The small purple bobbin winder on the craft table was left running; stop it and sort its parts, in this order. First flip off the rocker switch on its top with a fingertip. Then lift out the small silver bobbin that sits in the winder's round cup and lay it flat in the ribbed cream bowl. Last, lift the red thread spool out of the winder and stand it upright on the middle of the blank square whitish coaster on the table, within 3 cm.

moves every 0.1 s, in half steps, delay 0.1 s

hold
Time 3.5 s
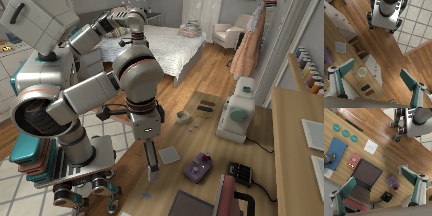C538 R489603326500600500468500595144e475573401 L472606470500600500468500595144e421555535

hold
hold
hold
hold
hold
hold
R500500500
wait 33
R466492497496500512460
R432484494493502523460
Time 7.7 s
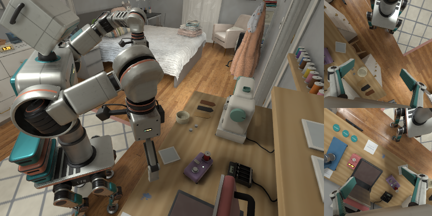C538 R488603326499600500468500595144e475573402 L472606470500600500468500595144e421555535

R398470491487502532460e492494515
R382460491486504538500e494500515
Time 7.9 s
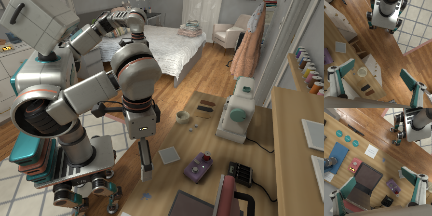C538 R480601326490599497468500595131e474572403 L472606470500600500468500595144e421555535

R376450492486504542460e497502510
R378444494485504546460
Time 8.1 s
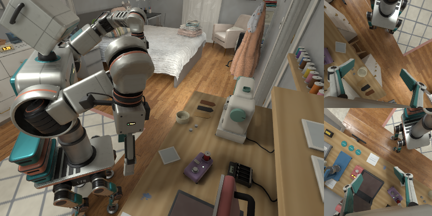C538 R470597325479597492469501595091e474572404 L472606470500600500468500595144e421555535

R381434498485504546460
R384426505487504549460e499506508
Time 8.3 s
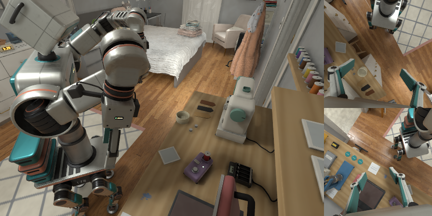C538 R459592325466593489470501595053e474572405 L472606470500600500468500595144e421555535

R391418514489506547460e501510506
R397414523489508547462e501512508
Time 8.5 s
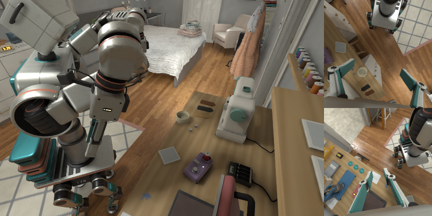C538 R448583326451586485472500596012e474573406 L472606470500600500468500595144e421555535

R408408537491512547500
R414406548491514549500
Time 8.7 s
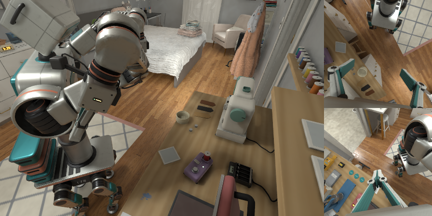C538 R442578328443581485474500597000e473573407 L472606470500600500468500595144e421555535

R428408562493518547500e500522516
R443416572493520545500e502530516
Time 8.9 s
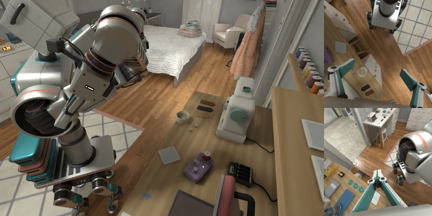C538 R435570333432572486478499598000e472574409 L472606470500600500468500595144e421555535

R461426587495524544500e508546513
R473434599496528542500e516562504
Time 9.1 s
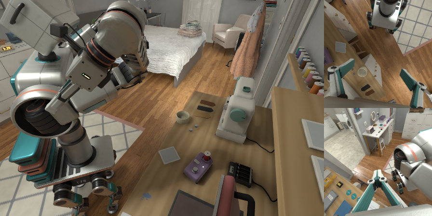C538 R431563340422562489485498599000e473577410 L472606470500600500468500595144e421555535

R489448612496532538500e528584486
R507464616497536532500e535600469
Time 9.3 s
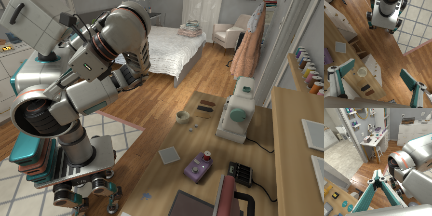C538 R429558349415553495493498600000e474583410 L472606470500600500468500595144e421555535

R524488621496540528500e540618449
R535506620497542522500e545636414
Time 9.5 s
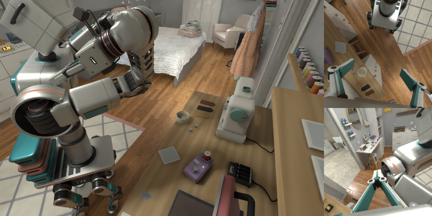C538 R430556359411546504504499600000e478592407 L472606470500600500468500595144e421555535

R541524605496538516500e550650356
R542534583497534510500e543640306
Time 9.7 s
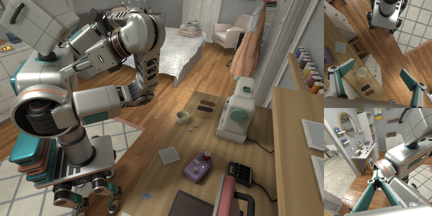C538 R433557369410541513515501599000e482605398 L472606470500600500468500595144e421555536

R543542567495530505500e525614293
R542548559494528501500e505584292
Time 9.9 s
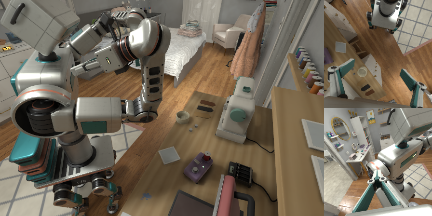C538 R437560375410540520523503597000e485616381 L472606470500600500468500595144e421555536

R546556555494528497500e486556296
R551566552493528495500e472536306
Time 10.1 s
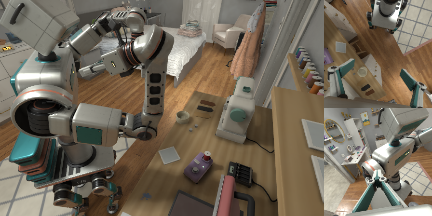C538 R440564380412540525530505595000e484621364 L472606470500600500468500595144e421555536

R560580543491530491500e458514308
R565594538490532486500e446494308
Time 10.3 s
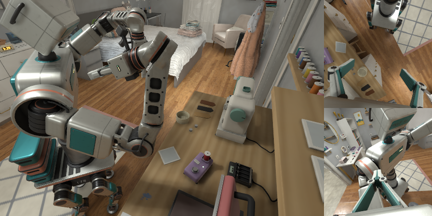C538 R445571384415542531537507592000e481623348 L472606470500600500468500595144e421555536

R574606529487532480500e433468310
R580614518487530476500e427448327
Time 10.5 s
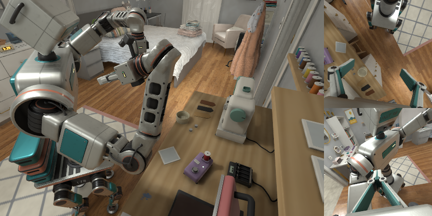C538 R451579387420547537546508589000e476622332 L472606470500600500468500595144e421555536

R586616507486528472500e426434356
R587614497487524468500e432432385
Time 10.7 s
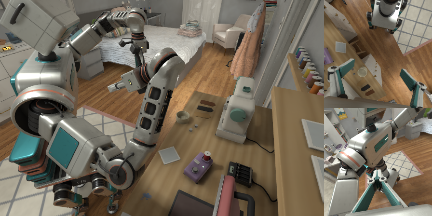C538 R458589389427555541553508584000e470616319 L472606470500600500468500595144e421555536

R592612492485522467500e447444419
R595608488485518467500
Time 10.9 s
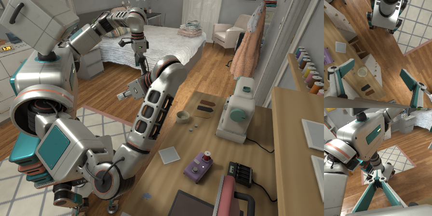C538 R465598388435563543559506581000e465611312 L472606470500600500468500595144e421555536

R599602486485516467500
R601598485485512465500
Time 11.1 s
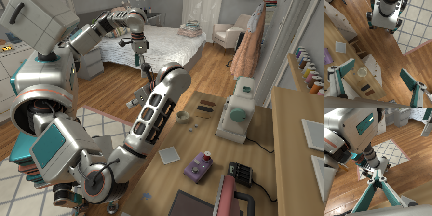C538 R474607387443570543563504578000e463609309 L472606470500600500468500595144e421555535

R601594485483510467500
R603592485480508469500
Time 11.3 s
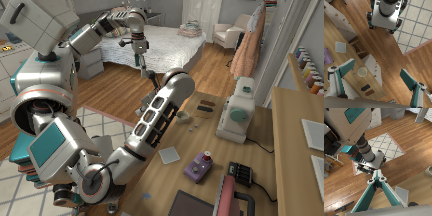C538 R482616386451577541566502575000e462608308 L472606470500600500468500595144e421555535

R603590487480506471500
R605586487480506471500
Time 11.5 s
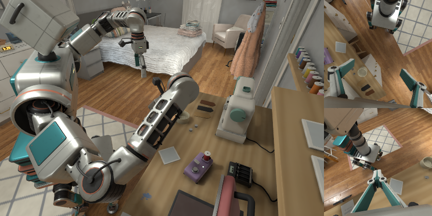C538 R491623385458583537567501574000e463607309 L472606470500600500468500595144e421555535

R607586488478506470500
R609586486476504470500
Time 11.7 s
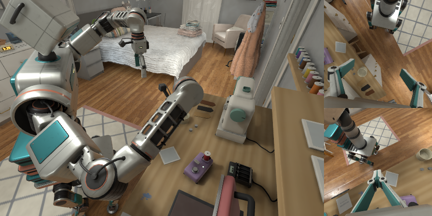C538 R500631384466588533568499573000e465607311 L472606470500600500468500595144e421555535

R609588486474504472500
R610588484474504472500
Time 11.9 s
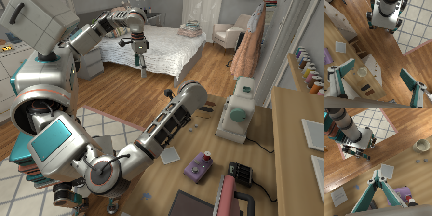C538 R510639382473593526569499573000e467607314 L472606470500600500468500595144e421555535

R608584484474504472500e527516538
R604582481474504472500e526520540
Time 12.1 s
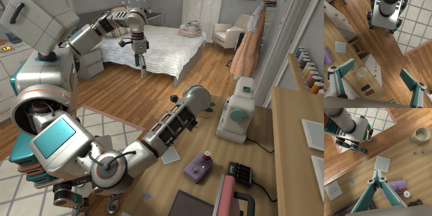C538 R519646381481596519569500572000e469608317 L472606470500600500468500595144e421555535

R600582482474504474500
R596580482474504474500
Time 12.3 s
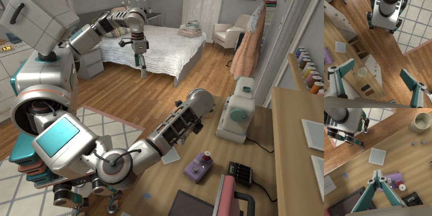C538 R528653379488599512570500571000e472610321 L472606470500600500468500595144e421555535

R583570486477502478500
R566558490483502481500e514508526
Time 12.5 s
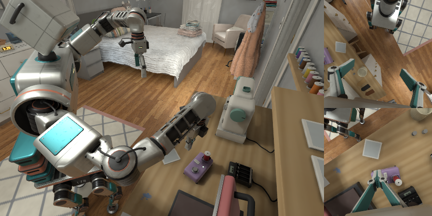C538 R537661377496600503571501571000e474611324 L472606470500600500468500595144e421555535

R543538496490502486500e510502516
R523520497
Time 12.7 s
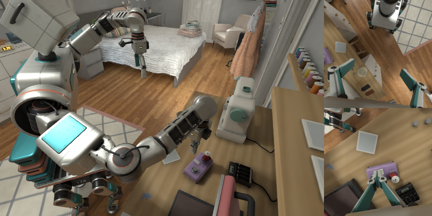C538 R540664377499600500571501570000e475611326 L472606470500600500468500595144e421555535

hold
hold
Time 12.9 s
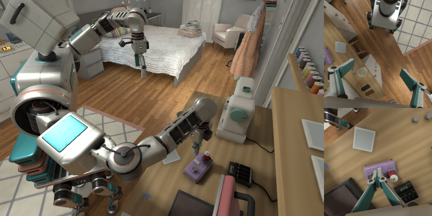C538 R541664377500600500571500570000e475611326 L472606470500600500468500595144e421555535

R500500502500500500500
hold
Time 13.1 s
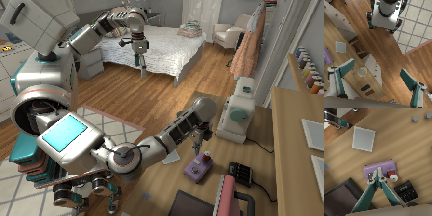C538 R541664377500600500571500570000e475611326 L472606470500600500468500595144e421555535

hold
hold
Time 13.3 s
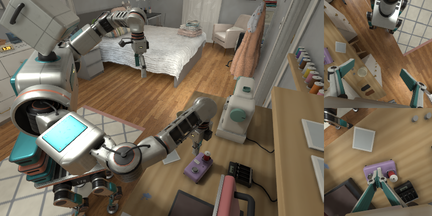C538 R541664377500600500571500570000e475611326 L472606470500600500468500595144e421555535

hold
hold
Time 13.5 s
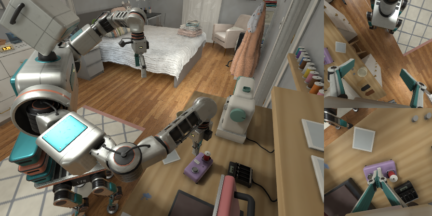C538 R541664377500600500571500570000e475611326 L472606470500600500468500595144e421555535

hold
R500526502
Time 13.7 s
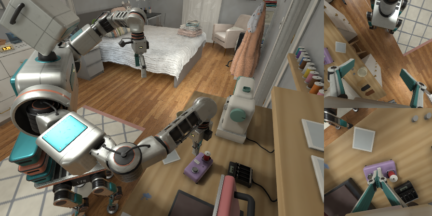C538 R541664377500600500571500570000e475611326 L472606470500600500468500595144e421555535

R501552506
R501568506
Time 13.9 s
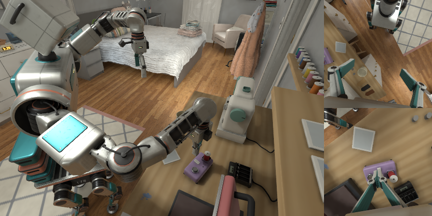C538 R541668377500600500571500570000e475613326 L472606470500600500468500595144e421555535

R501564504
R500548500
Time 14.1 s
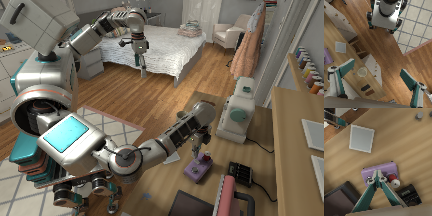C538 R541674378500600500571500570000e474616327 L472606470500600500468500595144e421555535

R500536500
R500526500
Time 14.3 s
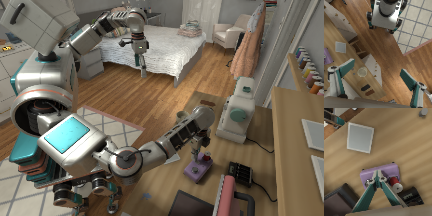C538 R541677378500600500571500570000e474617327 L472606470500600500468500595144e421555535

R500522500
hold
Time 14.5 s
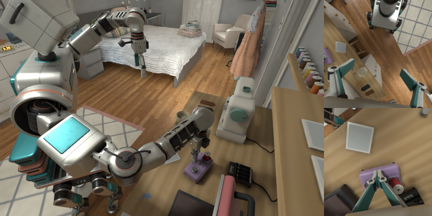C538 R541678378500600500571500570000e474618327 L472605470500600500468500595144e421555535

R502514500
R502492500
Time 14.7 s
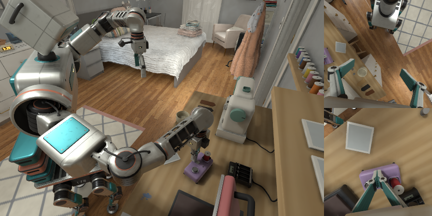C538 R541678378501600500572500570000e474618327 L472606470500600500468500595144e421555535

R503468494
R499448467
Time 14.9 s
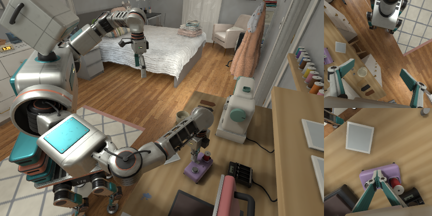C538 R541677378500600500571500570000e474617327 L472606470500600500468500595144e421555536

R493440438
R490458420
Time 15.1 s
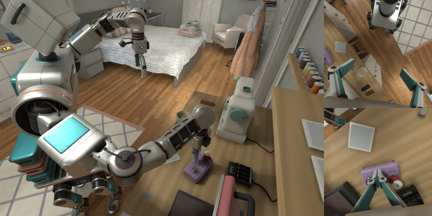C538 R541671373501600500571500570000e473614323 L472606470500600500468500595144e421555535

R491480422e472490455
R496494447
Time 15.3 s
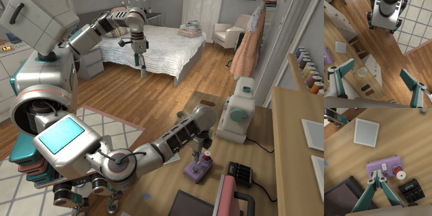C538 R540669366500600500571500570000e470612319 L472606470500600500468500595144e421555536

hold
hold
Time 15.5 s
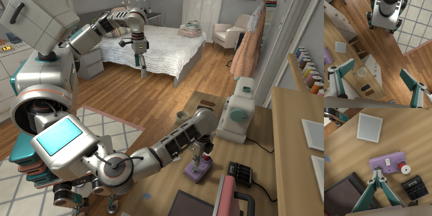C538 R540668363500600500571500570000e469612318 L472606470500600500468500595144e421555536

hold
hold
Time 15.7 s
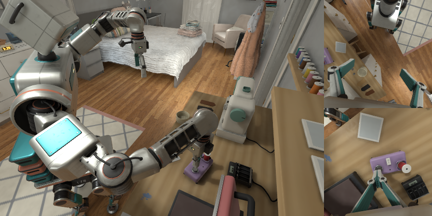C538 R540668363500600500571500570000e469612317 L472606470500600500468500595144e421555535

hold
hold
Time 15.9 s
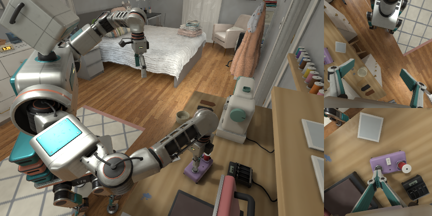C538 R540668363500600500571500570000e469612318 L472606470500600500468500595144e421555535

R500500500
hold
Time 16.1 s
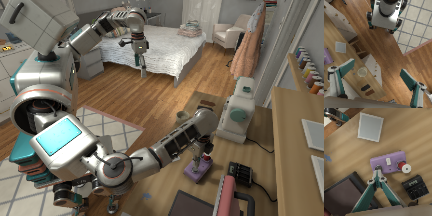C538 R540668363500600500571500570000e469612318 L472606470500600500468500595144e421555535

hold
hold
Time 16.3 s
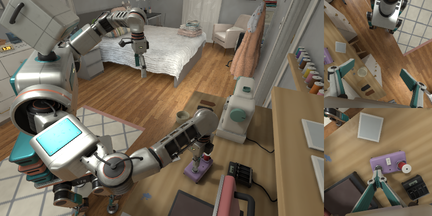C538 R540668363500600500571500570000e469612318 L472606470500600500468500595144e421555535

R502510500500500500538
R502520502
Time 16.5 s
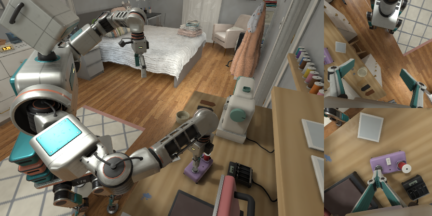C538 R540668363500600500571500570000e469613318 L472606470500600500468500595144e421555535

R502532502
R502534502
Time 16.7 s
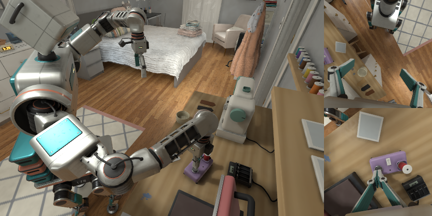C538 R540671363500600500571500570018e469614318 L472606470500600500468500595144e421555535

R502532500
R502524500
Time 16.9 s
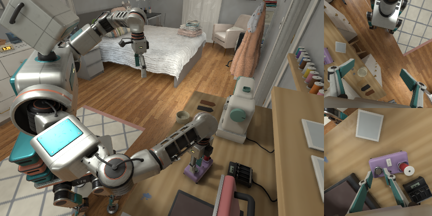C538 R540674363500600500571500570038e469615318 L472606470500600500468500595144e421555535

hold
R500506500
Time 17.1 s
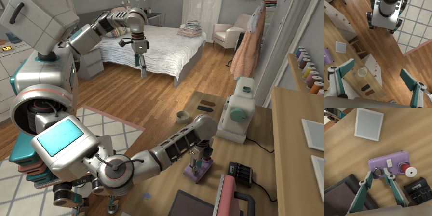C538 R540676363500600500571500570038e469616318 L472606470500600500468500595144e421555535

hold
hold
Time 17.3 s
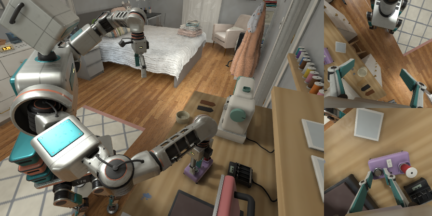C538 R540676363500600500571500570038e469616318 L472606470500600500468500595144e421555535

R500500500500500500462
hold
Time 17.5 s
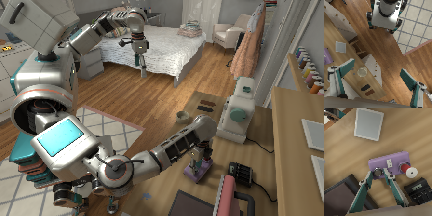C538 R540676363500600500571500570038e469616318 L472606470500600500468500595144e421555535

hold
hold
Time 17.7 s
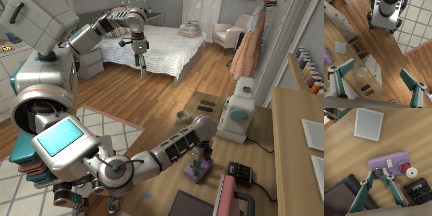C538 R540676363500600500571500570020e469616318 L472606470500600500468500595144e421555535

hold
hold
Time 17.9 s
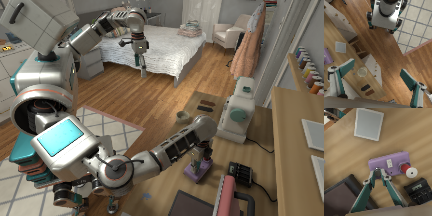C538 R540676363500600500571500570019e469616318 L472606470500600500468500595144e421555535

R500490500
R500470500
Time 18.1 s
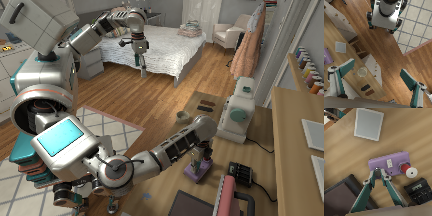C538 R540675363500600500571500570019e469616318 L472606470500600500468500595144e421555535

R499460522
R499462563
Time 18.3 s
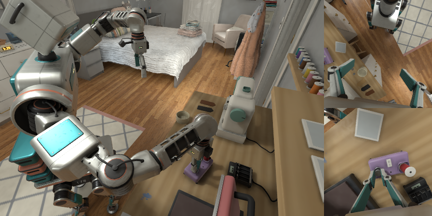C538 R540672364500600500571500570019e469614318 L472606470500600500468500595144e421555535

R497474605
R497482629
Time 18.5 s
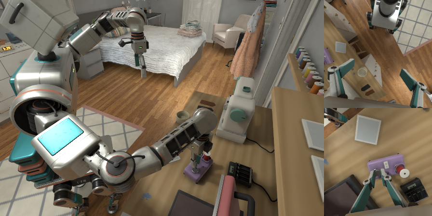C538 R540669372500600500571500570019e472613322 L472606470500600500468500595144e421555535

R496488637e543506581
R495490639e541508589
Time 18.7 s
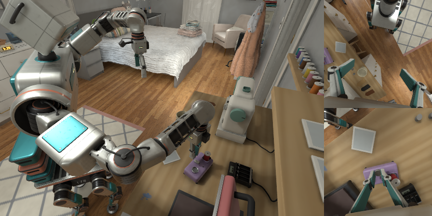C538 R540668383500600499571500570019e476613329 L472606470500600500468500595144e421555535

R495494639
R495496639e534492596
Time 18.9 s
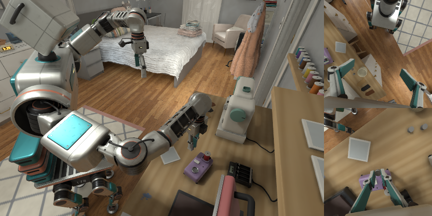C538 R539667395500600499571500570019e480614337 L472606470500600500468500595144e421555535

R495498639e530488599
R495500639
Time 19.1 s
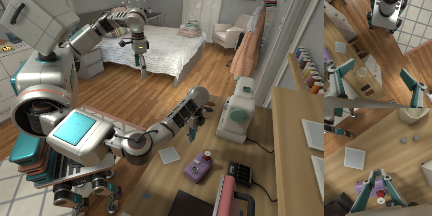C538 R539667407500600499571501570019e482613346 L472606470500600500468500595144e421555535

R495500639
R495504639
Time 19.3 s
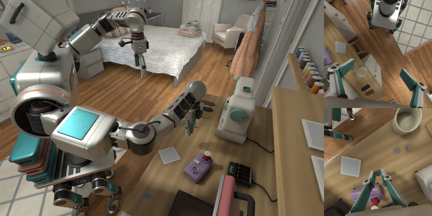C538 R539667419499600499571501570019e485612356 L472606470500600500468500595144e421555535

R495502639
R495504639
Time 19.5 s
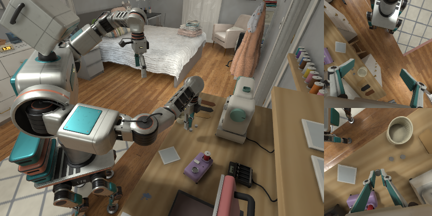C538 R538668431499600499571501570019e486611366 L472606470500600500468500595144e421555535

R495506639
R496510637
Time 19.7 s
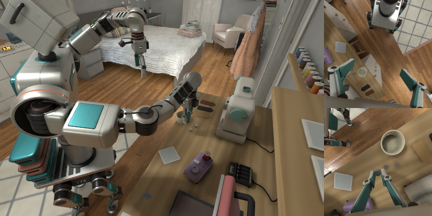C538 R538668443499600499571501570019e485610378 L472606470500600500468500595144e421555535

R495510627
R496508611
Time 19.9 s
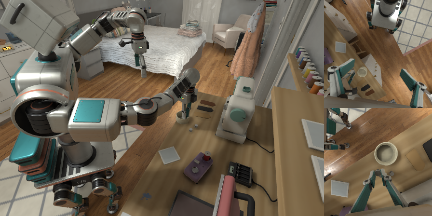C538 R538669454499600499571501570019e483609391 L472606470500600500468500595144e421555535

R496506580
R499504544
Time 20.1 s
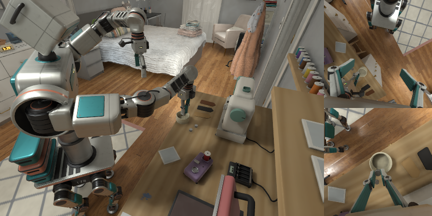C538 R537669463499600499571501570019e480608401 L472606470500600500468500595144e421555535

hold
L500500498
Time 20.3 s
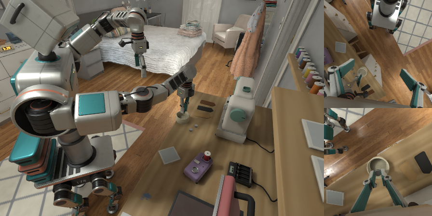C538 R537670465500600499571500570019e479607404 L472606470500600500468500595144e421555535

hold
hold
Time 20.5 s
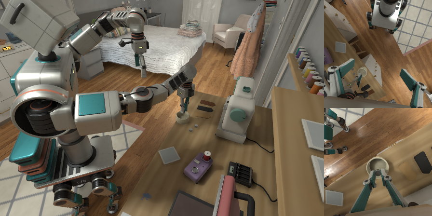C538 R537670465500600500571500570019e479608404 L472606470500600500468500595144e421555535

R495528503 L500500500
R491558505
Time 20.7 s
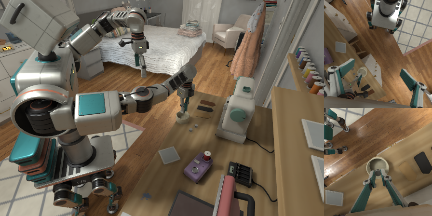C538 R537670465500600500571500570019e479608404 L472606470500600500468500595144e421555535

R491578505
R495574503
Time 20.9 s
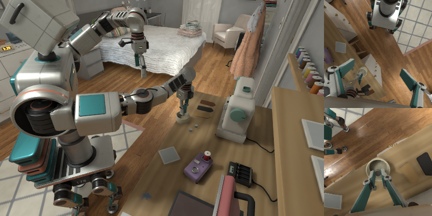C538 R536677465500600500571500570019e479612404 L472606470500600500468500595144e421555535

R500556500
R500538500
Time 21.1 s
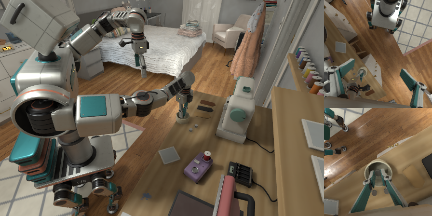C538 R536683465500600500571500570019e478615404 L472606470500600500468500595144e421555535

R500520500
hold
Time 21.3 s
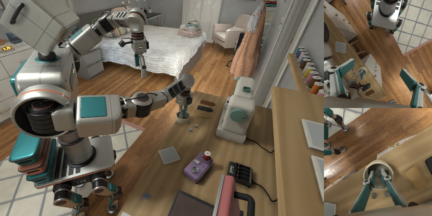C538 R536685465500600500571500570019e478616404 L472606470500600500468500595144e421555535

hold
hold
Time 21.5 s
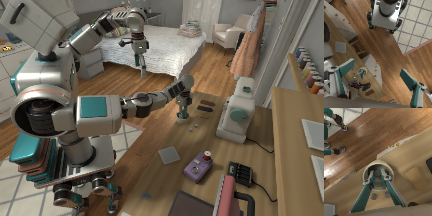C538 R536685466500600500571500570019e478616404 L472606470500600500468500595144e421555535

R500500500500500500514
hold
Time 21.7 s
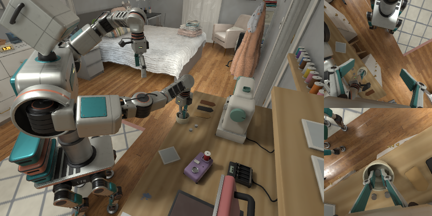C538 R536685466500600500571500570022e478616404 L472606470500600500468500595144e421555535

hold
hold
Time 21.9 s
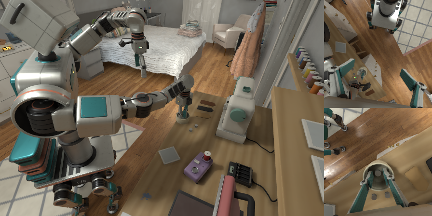C538 R536685466500600500571500570034e478616404 L472606470500600500468500595144e421555535

R500492500
R500478500
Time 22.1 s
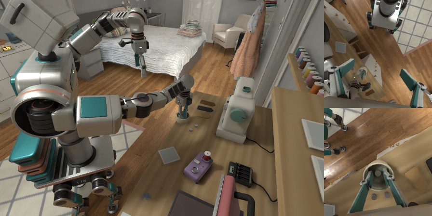C538 R536685466500600500571500570034e478616404 L472606470500600500468500595144e421555535

R500454500
R500428500
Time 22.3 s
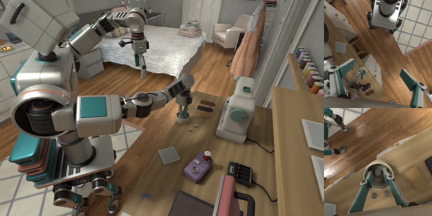C538 R536682466500600500571500570034e479614404 L472606470500600500468500595144e421555535

R505414481
R512412447
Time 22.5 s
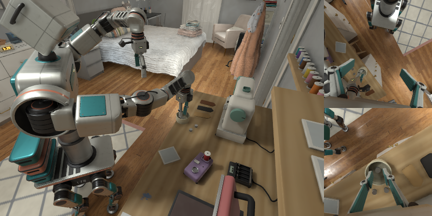C538 R536675465501600500571500570034e480610402 L472606470500600500468500595144e421555535

R521424410
R527442385e531480389
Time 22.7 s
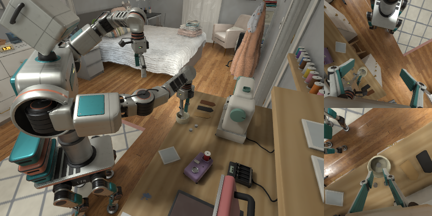C538 R538668458501600500571499570034e483607394 L472606470500600500468500595144e421555536

R529458373e523488384
R530468367e517492385
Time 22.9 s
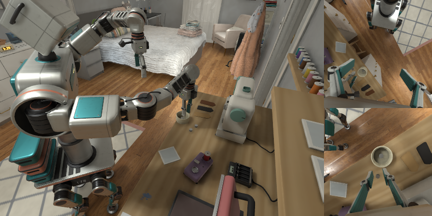C538 R540664448501600500571499570034e485606384 L472606470500600500468500595144e421555536

R533476363e511490388
R533482363e505492396
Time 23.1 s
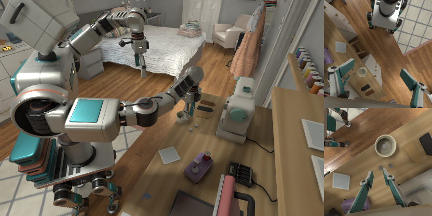C538 R544661433501600500571499570034e486605374 L472606470500600500468500595144e421555536

R533488363
R533492363
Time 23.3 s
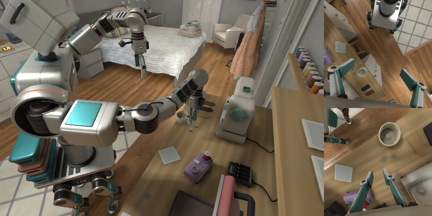C538 R546660424501600500571499570034e486605365 L472606470500600500468500595144e421555536

R533496361
R533498361
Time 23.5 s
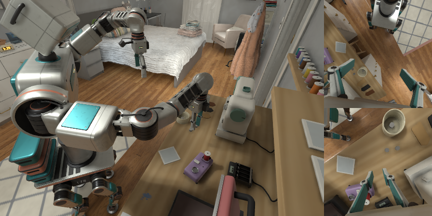C538 R549660413500600500571500570034e485604357 L472606470500600500468500595144e421555536

R533502363
R533504363
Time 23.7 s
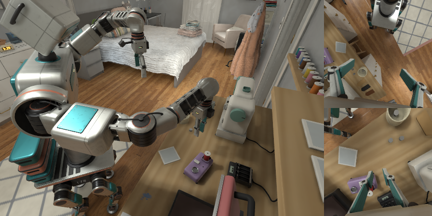C538 R551660401500600500571500570034e484603350 L472606470500600500468500595144e421555535

R529504373e486502443
R527502389
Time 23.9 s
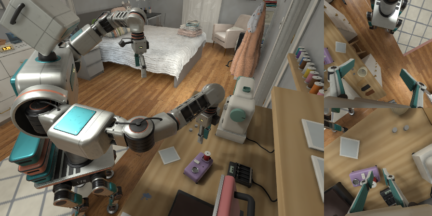C538 R554660389500600500571500570034e483603345 L472606470500600500468500595144e421555536

R518504420
R511502455
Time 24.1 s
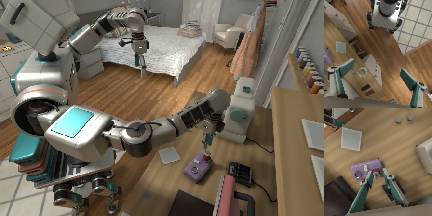C538 R556660381500600500571500570034e482603341 L472606470500600500468500595144e421555535

hold
R501500496
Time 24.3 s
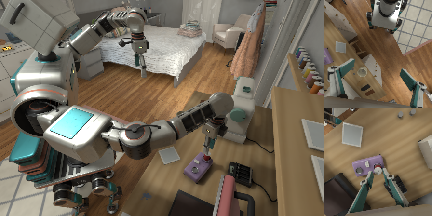C538 R556660379500600500571500570034e482603341 L472606470500600500468500595144e421555535

hold
hold
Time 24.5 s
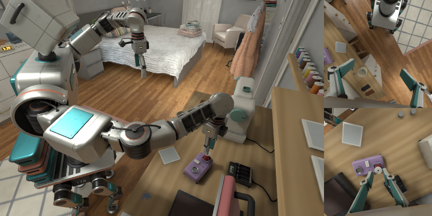C538 R556660379500600500571500570034e481603341 L472606470500600500468500595144e421555535

R500514500500500500516
R502528500
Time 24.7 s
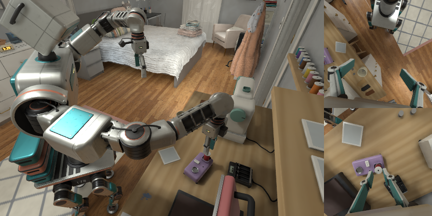C538 R556661379500600500571500570034e481603341 L472606470500600500468500595144e421555535

R502546500
R502552500
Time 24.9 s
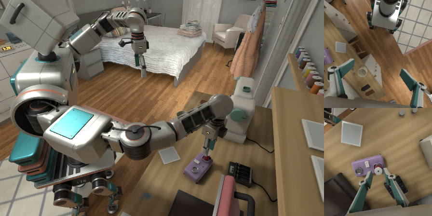C538 R557664379500600500571500570050e482605341 L472606470500600500468500595144e421555535

R500546500
R500536500
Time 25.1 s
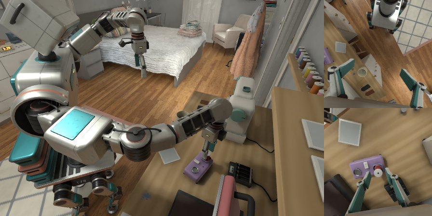C538 R557669379500600500571500570050e481607341 L472606470500600500468500595144e421555535

R500520500
hold
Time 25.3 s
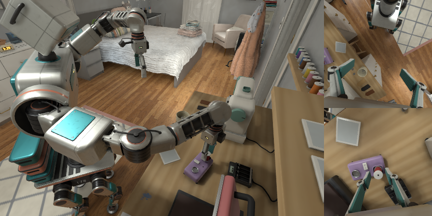C538 R557671379500600500571500570050e481609341 L472606470500600500468500595144e421555535

hold
hold
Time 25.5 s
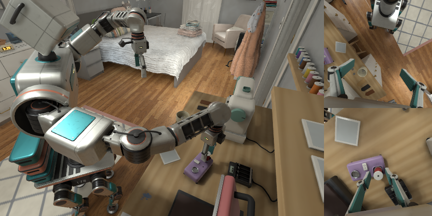C538 R557671379500600500571500570050e481609341 L472606470500600500468500595144e421555535

R500500500500500500476
hold
hold
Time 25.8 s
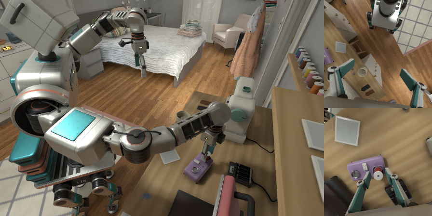C538 R557671379500600500571500570047e481609341 L472606470500600500468500595144e421555535

hold
R500496500
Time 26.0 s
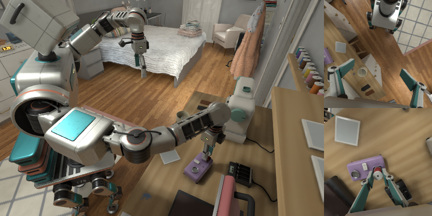C538 R557671379500600500571500570029e481609341 L472606470500600500468500595144e421555535

R500476500
R493456503
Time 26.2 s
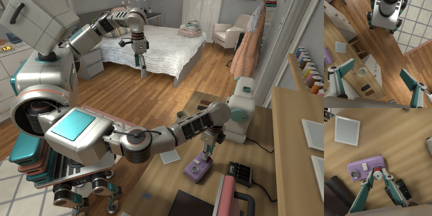C538 R557671379500600500571500570029e481608341 L472606470500600500468500595144e421555535

R464450513
R426462523
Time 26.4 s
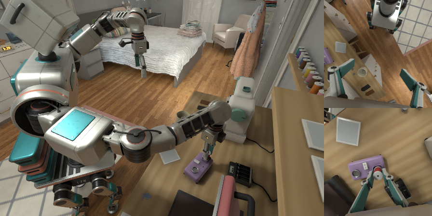C538 R556667379500600500571500570029e481606339 L472606470500600500468500595144e421555535

R396480531
R382492535e468516431
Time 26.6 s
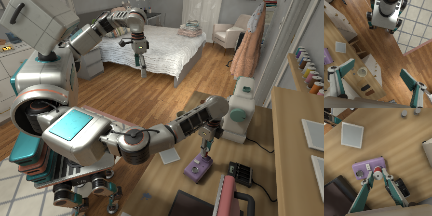C538 R549664381501600500571499570029e478606333 L472606470500600500468500595144e421555535

R377504536
R377514538
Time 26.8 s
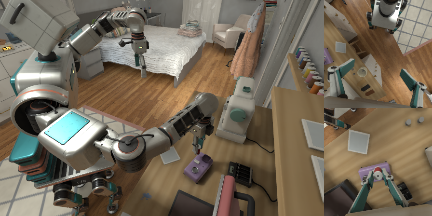C538 R539663384502600500571499570029e476608327 L472606470500600500468500595144e421555535

R379530537
R386540536
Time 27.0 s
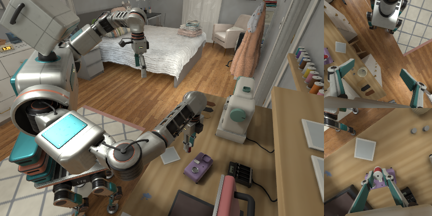C538 R529664387501600500571499570029e473610323 L472606470500600500468500595144e421555535

R403546530
R423544525
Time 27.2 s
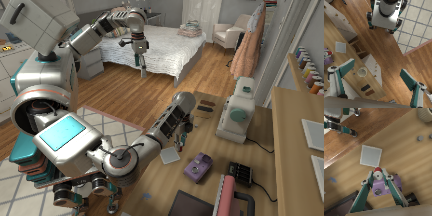C538 R519668390501600499571500570029e471612320 L472606470500600500468500595144e421555535

R451532515
hold
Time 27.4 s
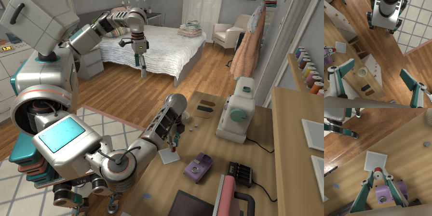C538 R513672392501600499571500570029e470614320 L472606470500600500468500595144e421555535

hold
hold
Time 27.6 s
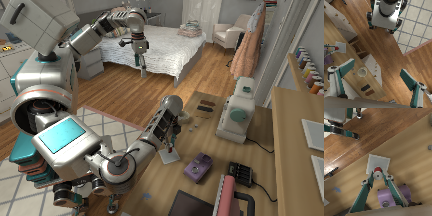C538 R511673393500600500571500570029e470614319 L472606470500600500468500595144e421555535

hold
R500520502
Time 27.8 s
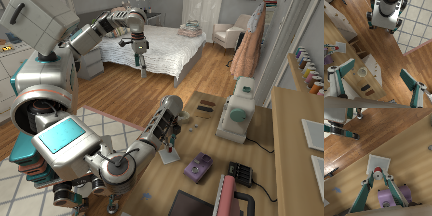C538 R511673393500600500571500570029e470614319 L472606470500600500468500595144e421555535

R498536502
R498546502
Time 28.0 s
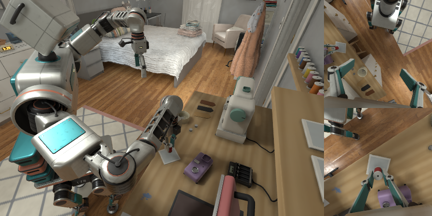C538 R511674393500600500571500570029e470616319 L472606470500600500468500595144e421555535

R500540502
R500530502
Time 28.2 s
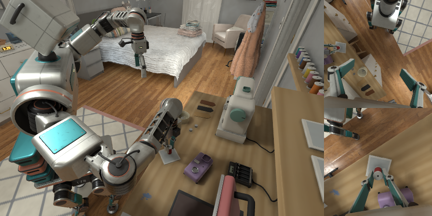C538 R511678393500600500571500570029e470617320 L472606470500600500468500595144e421555535

R500520500
R500512500
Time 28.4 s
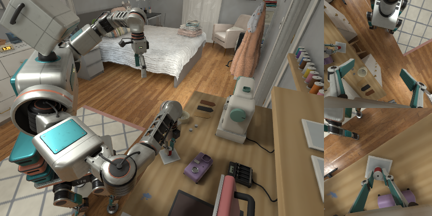C538 R511681393500600500571500570029e470618320 L472606470500600500468500595144e421555535

hold
hold
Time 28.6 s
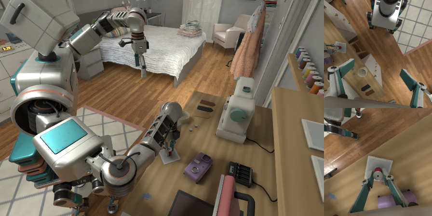C538 R511682393500600500571500570029e470618320 L472606470500600500468500595144e421555535

R500502500500500500531
hold
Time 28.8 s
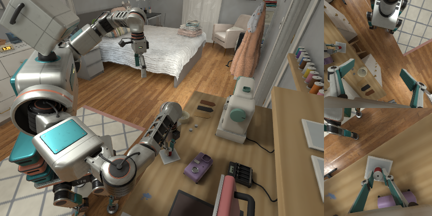C538 R511682393500600500571500570029e470618320 L472606470500600500468500595144e421555535

hold
hold
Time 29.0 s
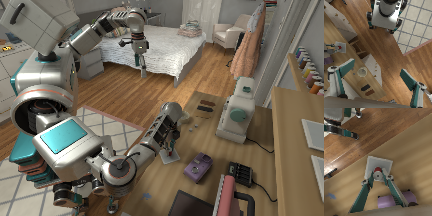C538 R511682393500600500571500570045e470618320 L472606470500600500468500595144e421555535

hold
hold
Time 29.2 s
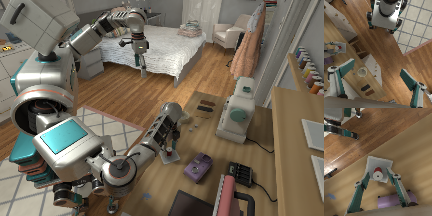C538 R511682393500600500571500570060e470619320 L472606470500600500468500595144e421555535

R500496500
R500474500
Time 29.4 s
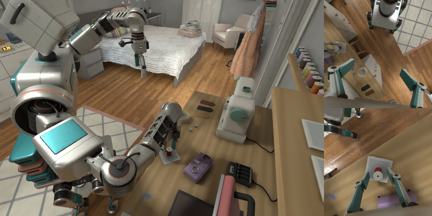C538 R511682393500600500571500570060e470618320 L472606470500600500468500595144e421555535

R500448500
R494416499
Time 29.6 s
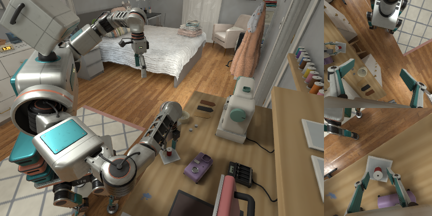C538 R511678393500600500571500570060e470617319 L472606470500600500468500595144e421555535

R486396498
R469392493e498456488
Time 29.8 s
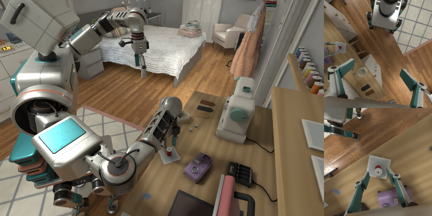C538 R510668393501600500571500570060e470613319 L472606470500600500468500595144e421555535

R451400491
R439422487
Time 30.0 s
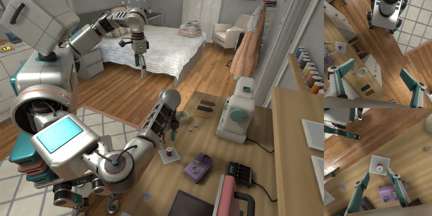C538 R505659392501600500571499570060e470609317 L472606470500600500468500595144e421555535

R443440487
R459466492
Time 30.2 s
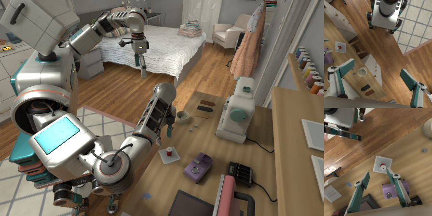C538 R501655391501600500571499570060e468607315 L472606470500600500468500595144e421555535

hold
hold
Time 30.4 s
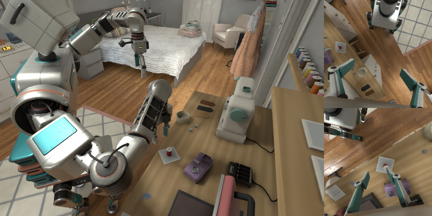C538 R499653391501600500571500570060e468606314 L472606470500600500468500595144e421555535

hold
hold
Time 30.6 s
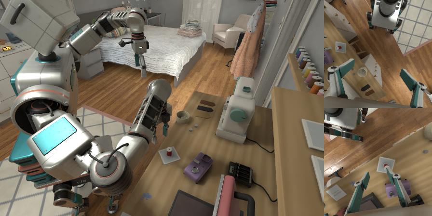C538 R498653391500600500571500570060e468606314 L472606470500600500468500595144e421555535

hold
hold
hold
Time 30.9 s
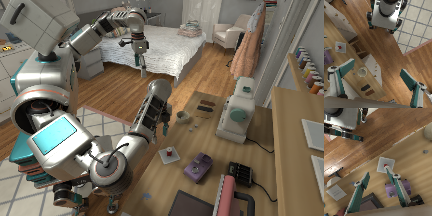C538 R499653391500600500571500570060e468606314 L472606470500600500468500595144e421555535

hold
hold
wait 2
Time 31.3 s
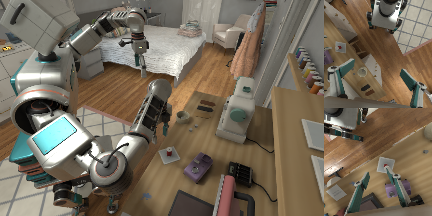C538 R499653391500600500571500570060e468606314 L472606470500600500468500595144e421555535

hold
hold
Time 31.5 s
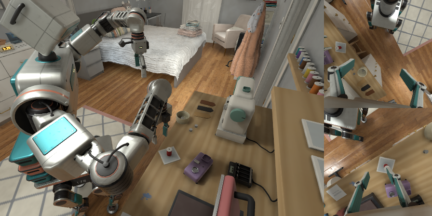C538 R499653391500600500571500570060e468606314 L472606470500600500468500595144e421555535

hold
hold
hold
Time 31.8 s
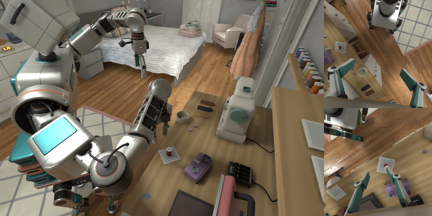C538 R499653391500600500571500570060e468606314 L472606470500600500468500595144e421555535

done
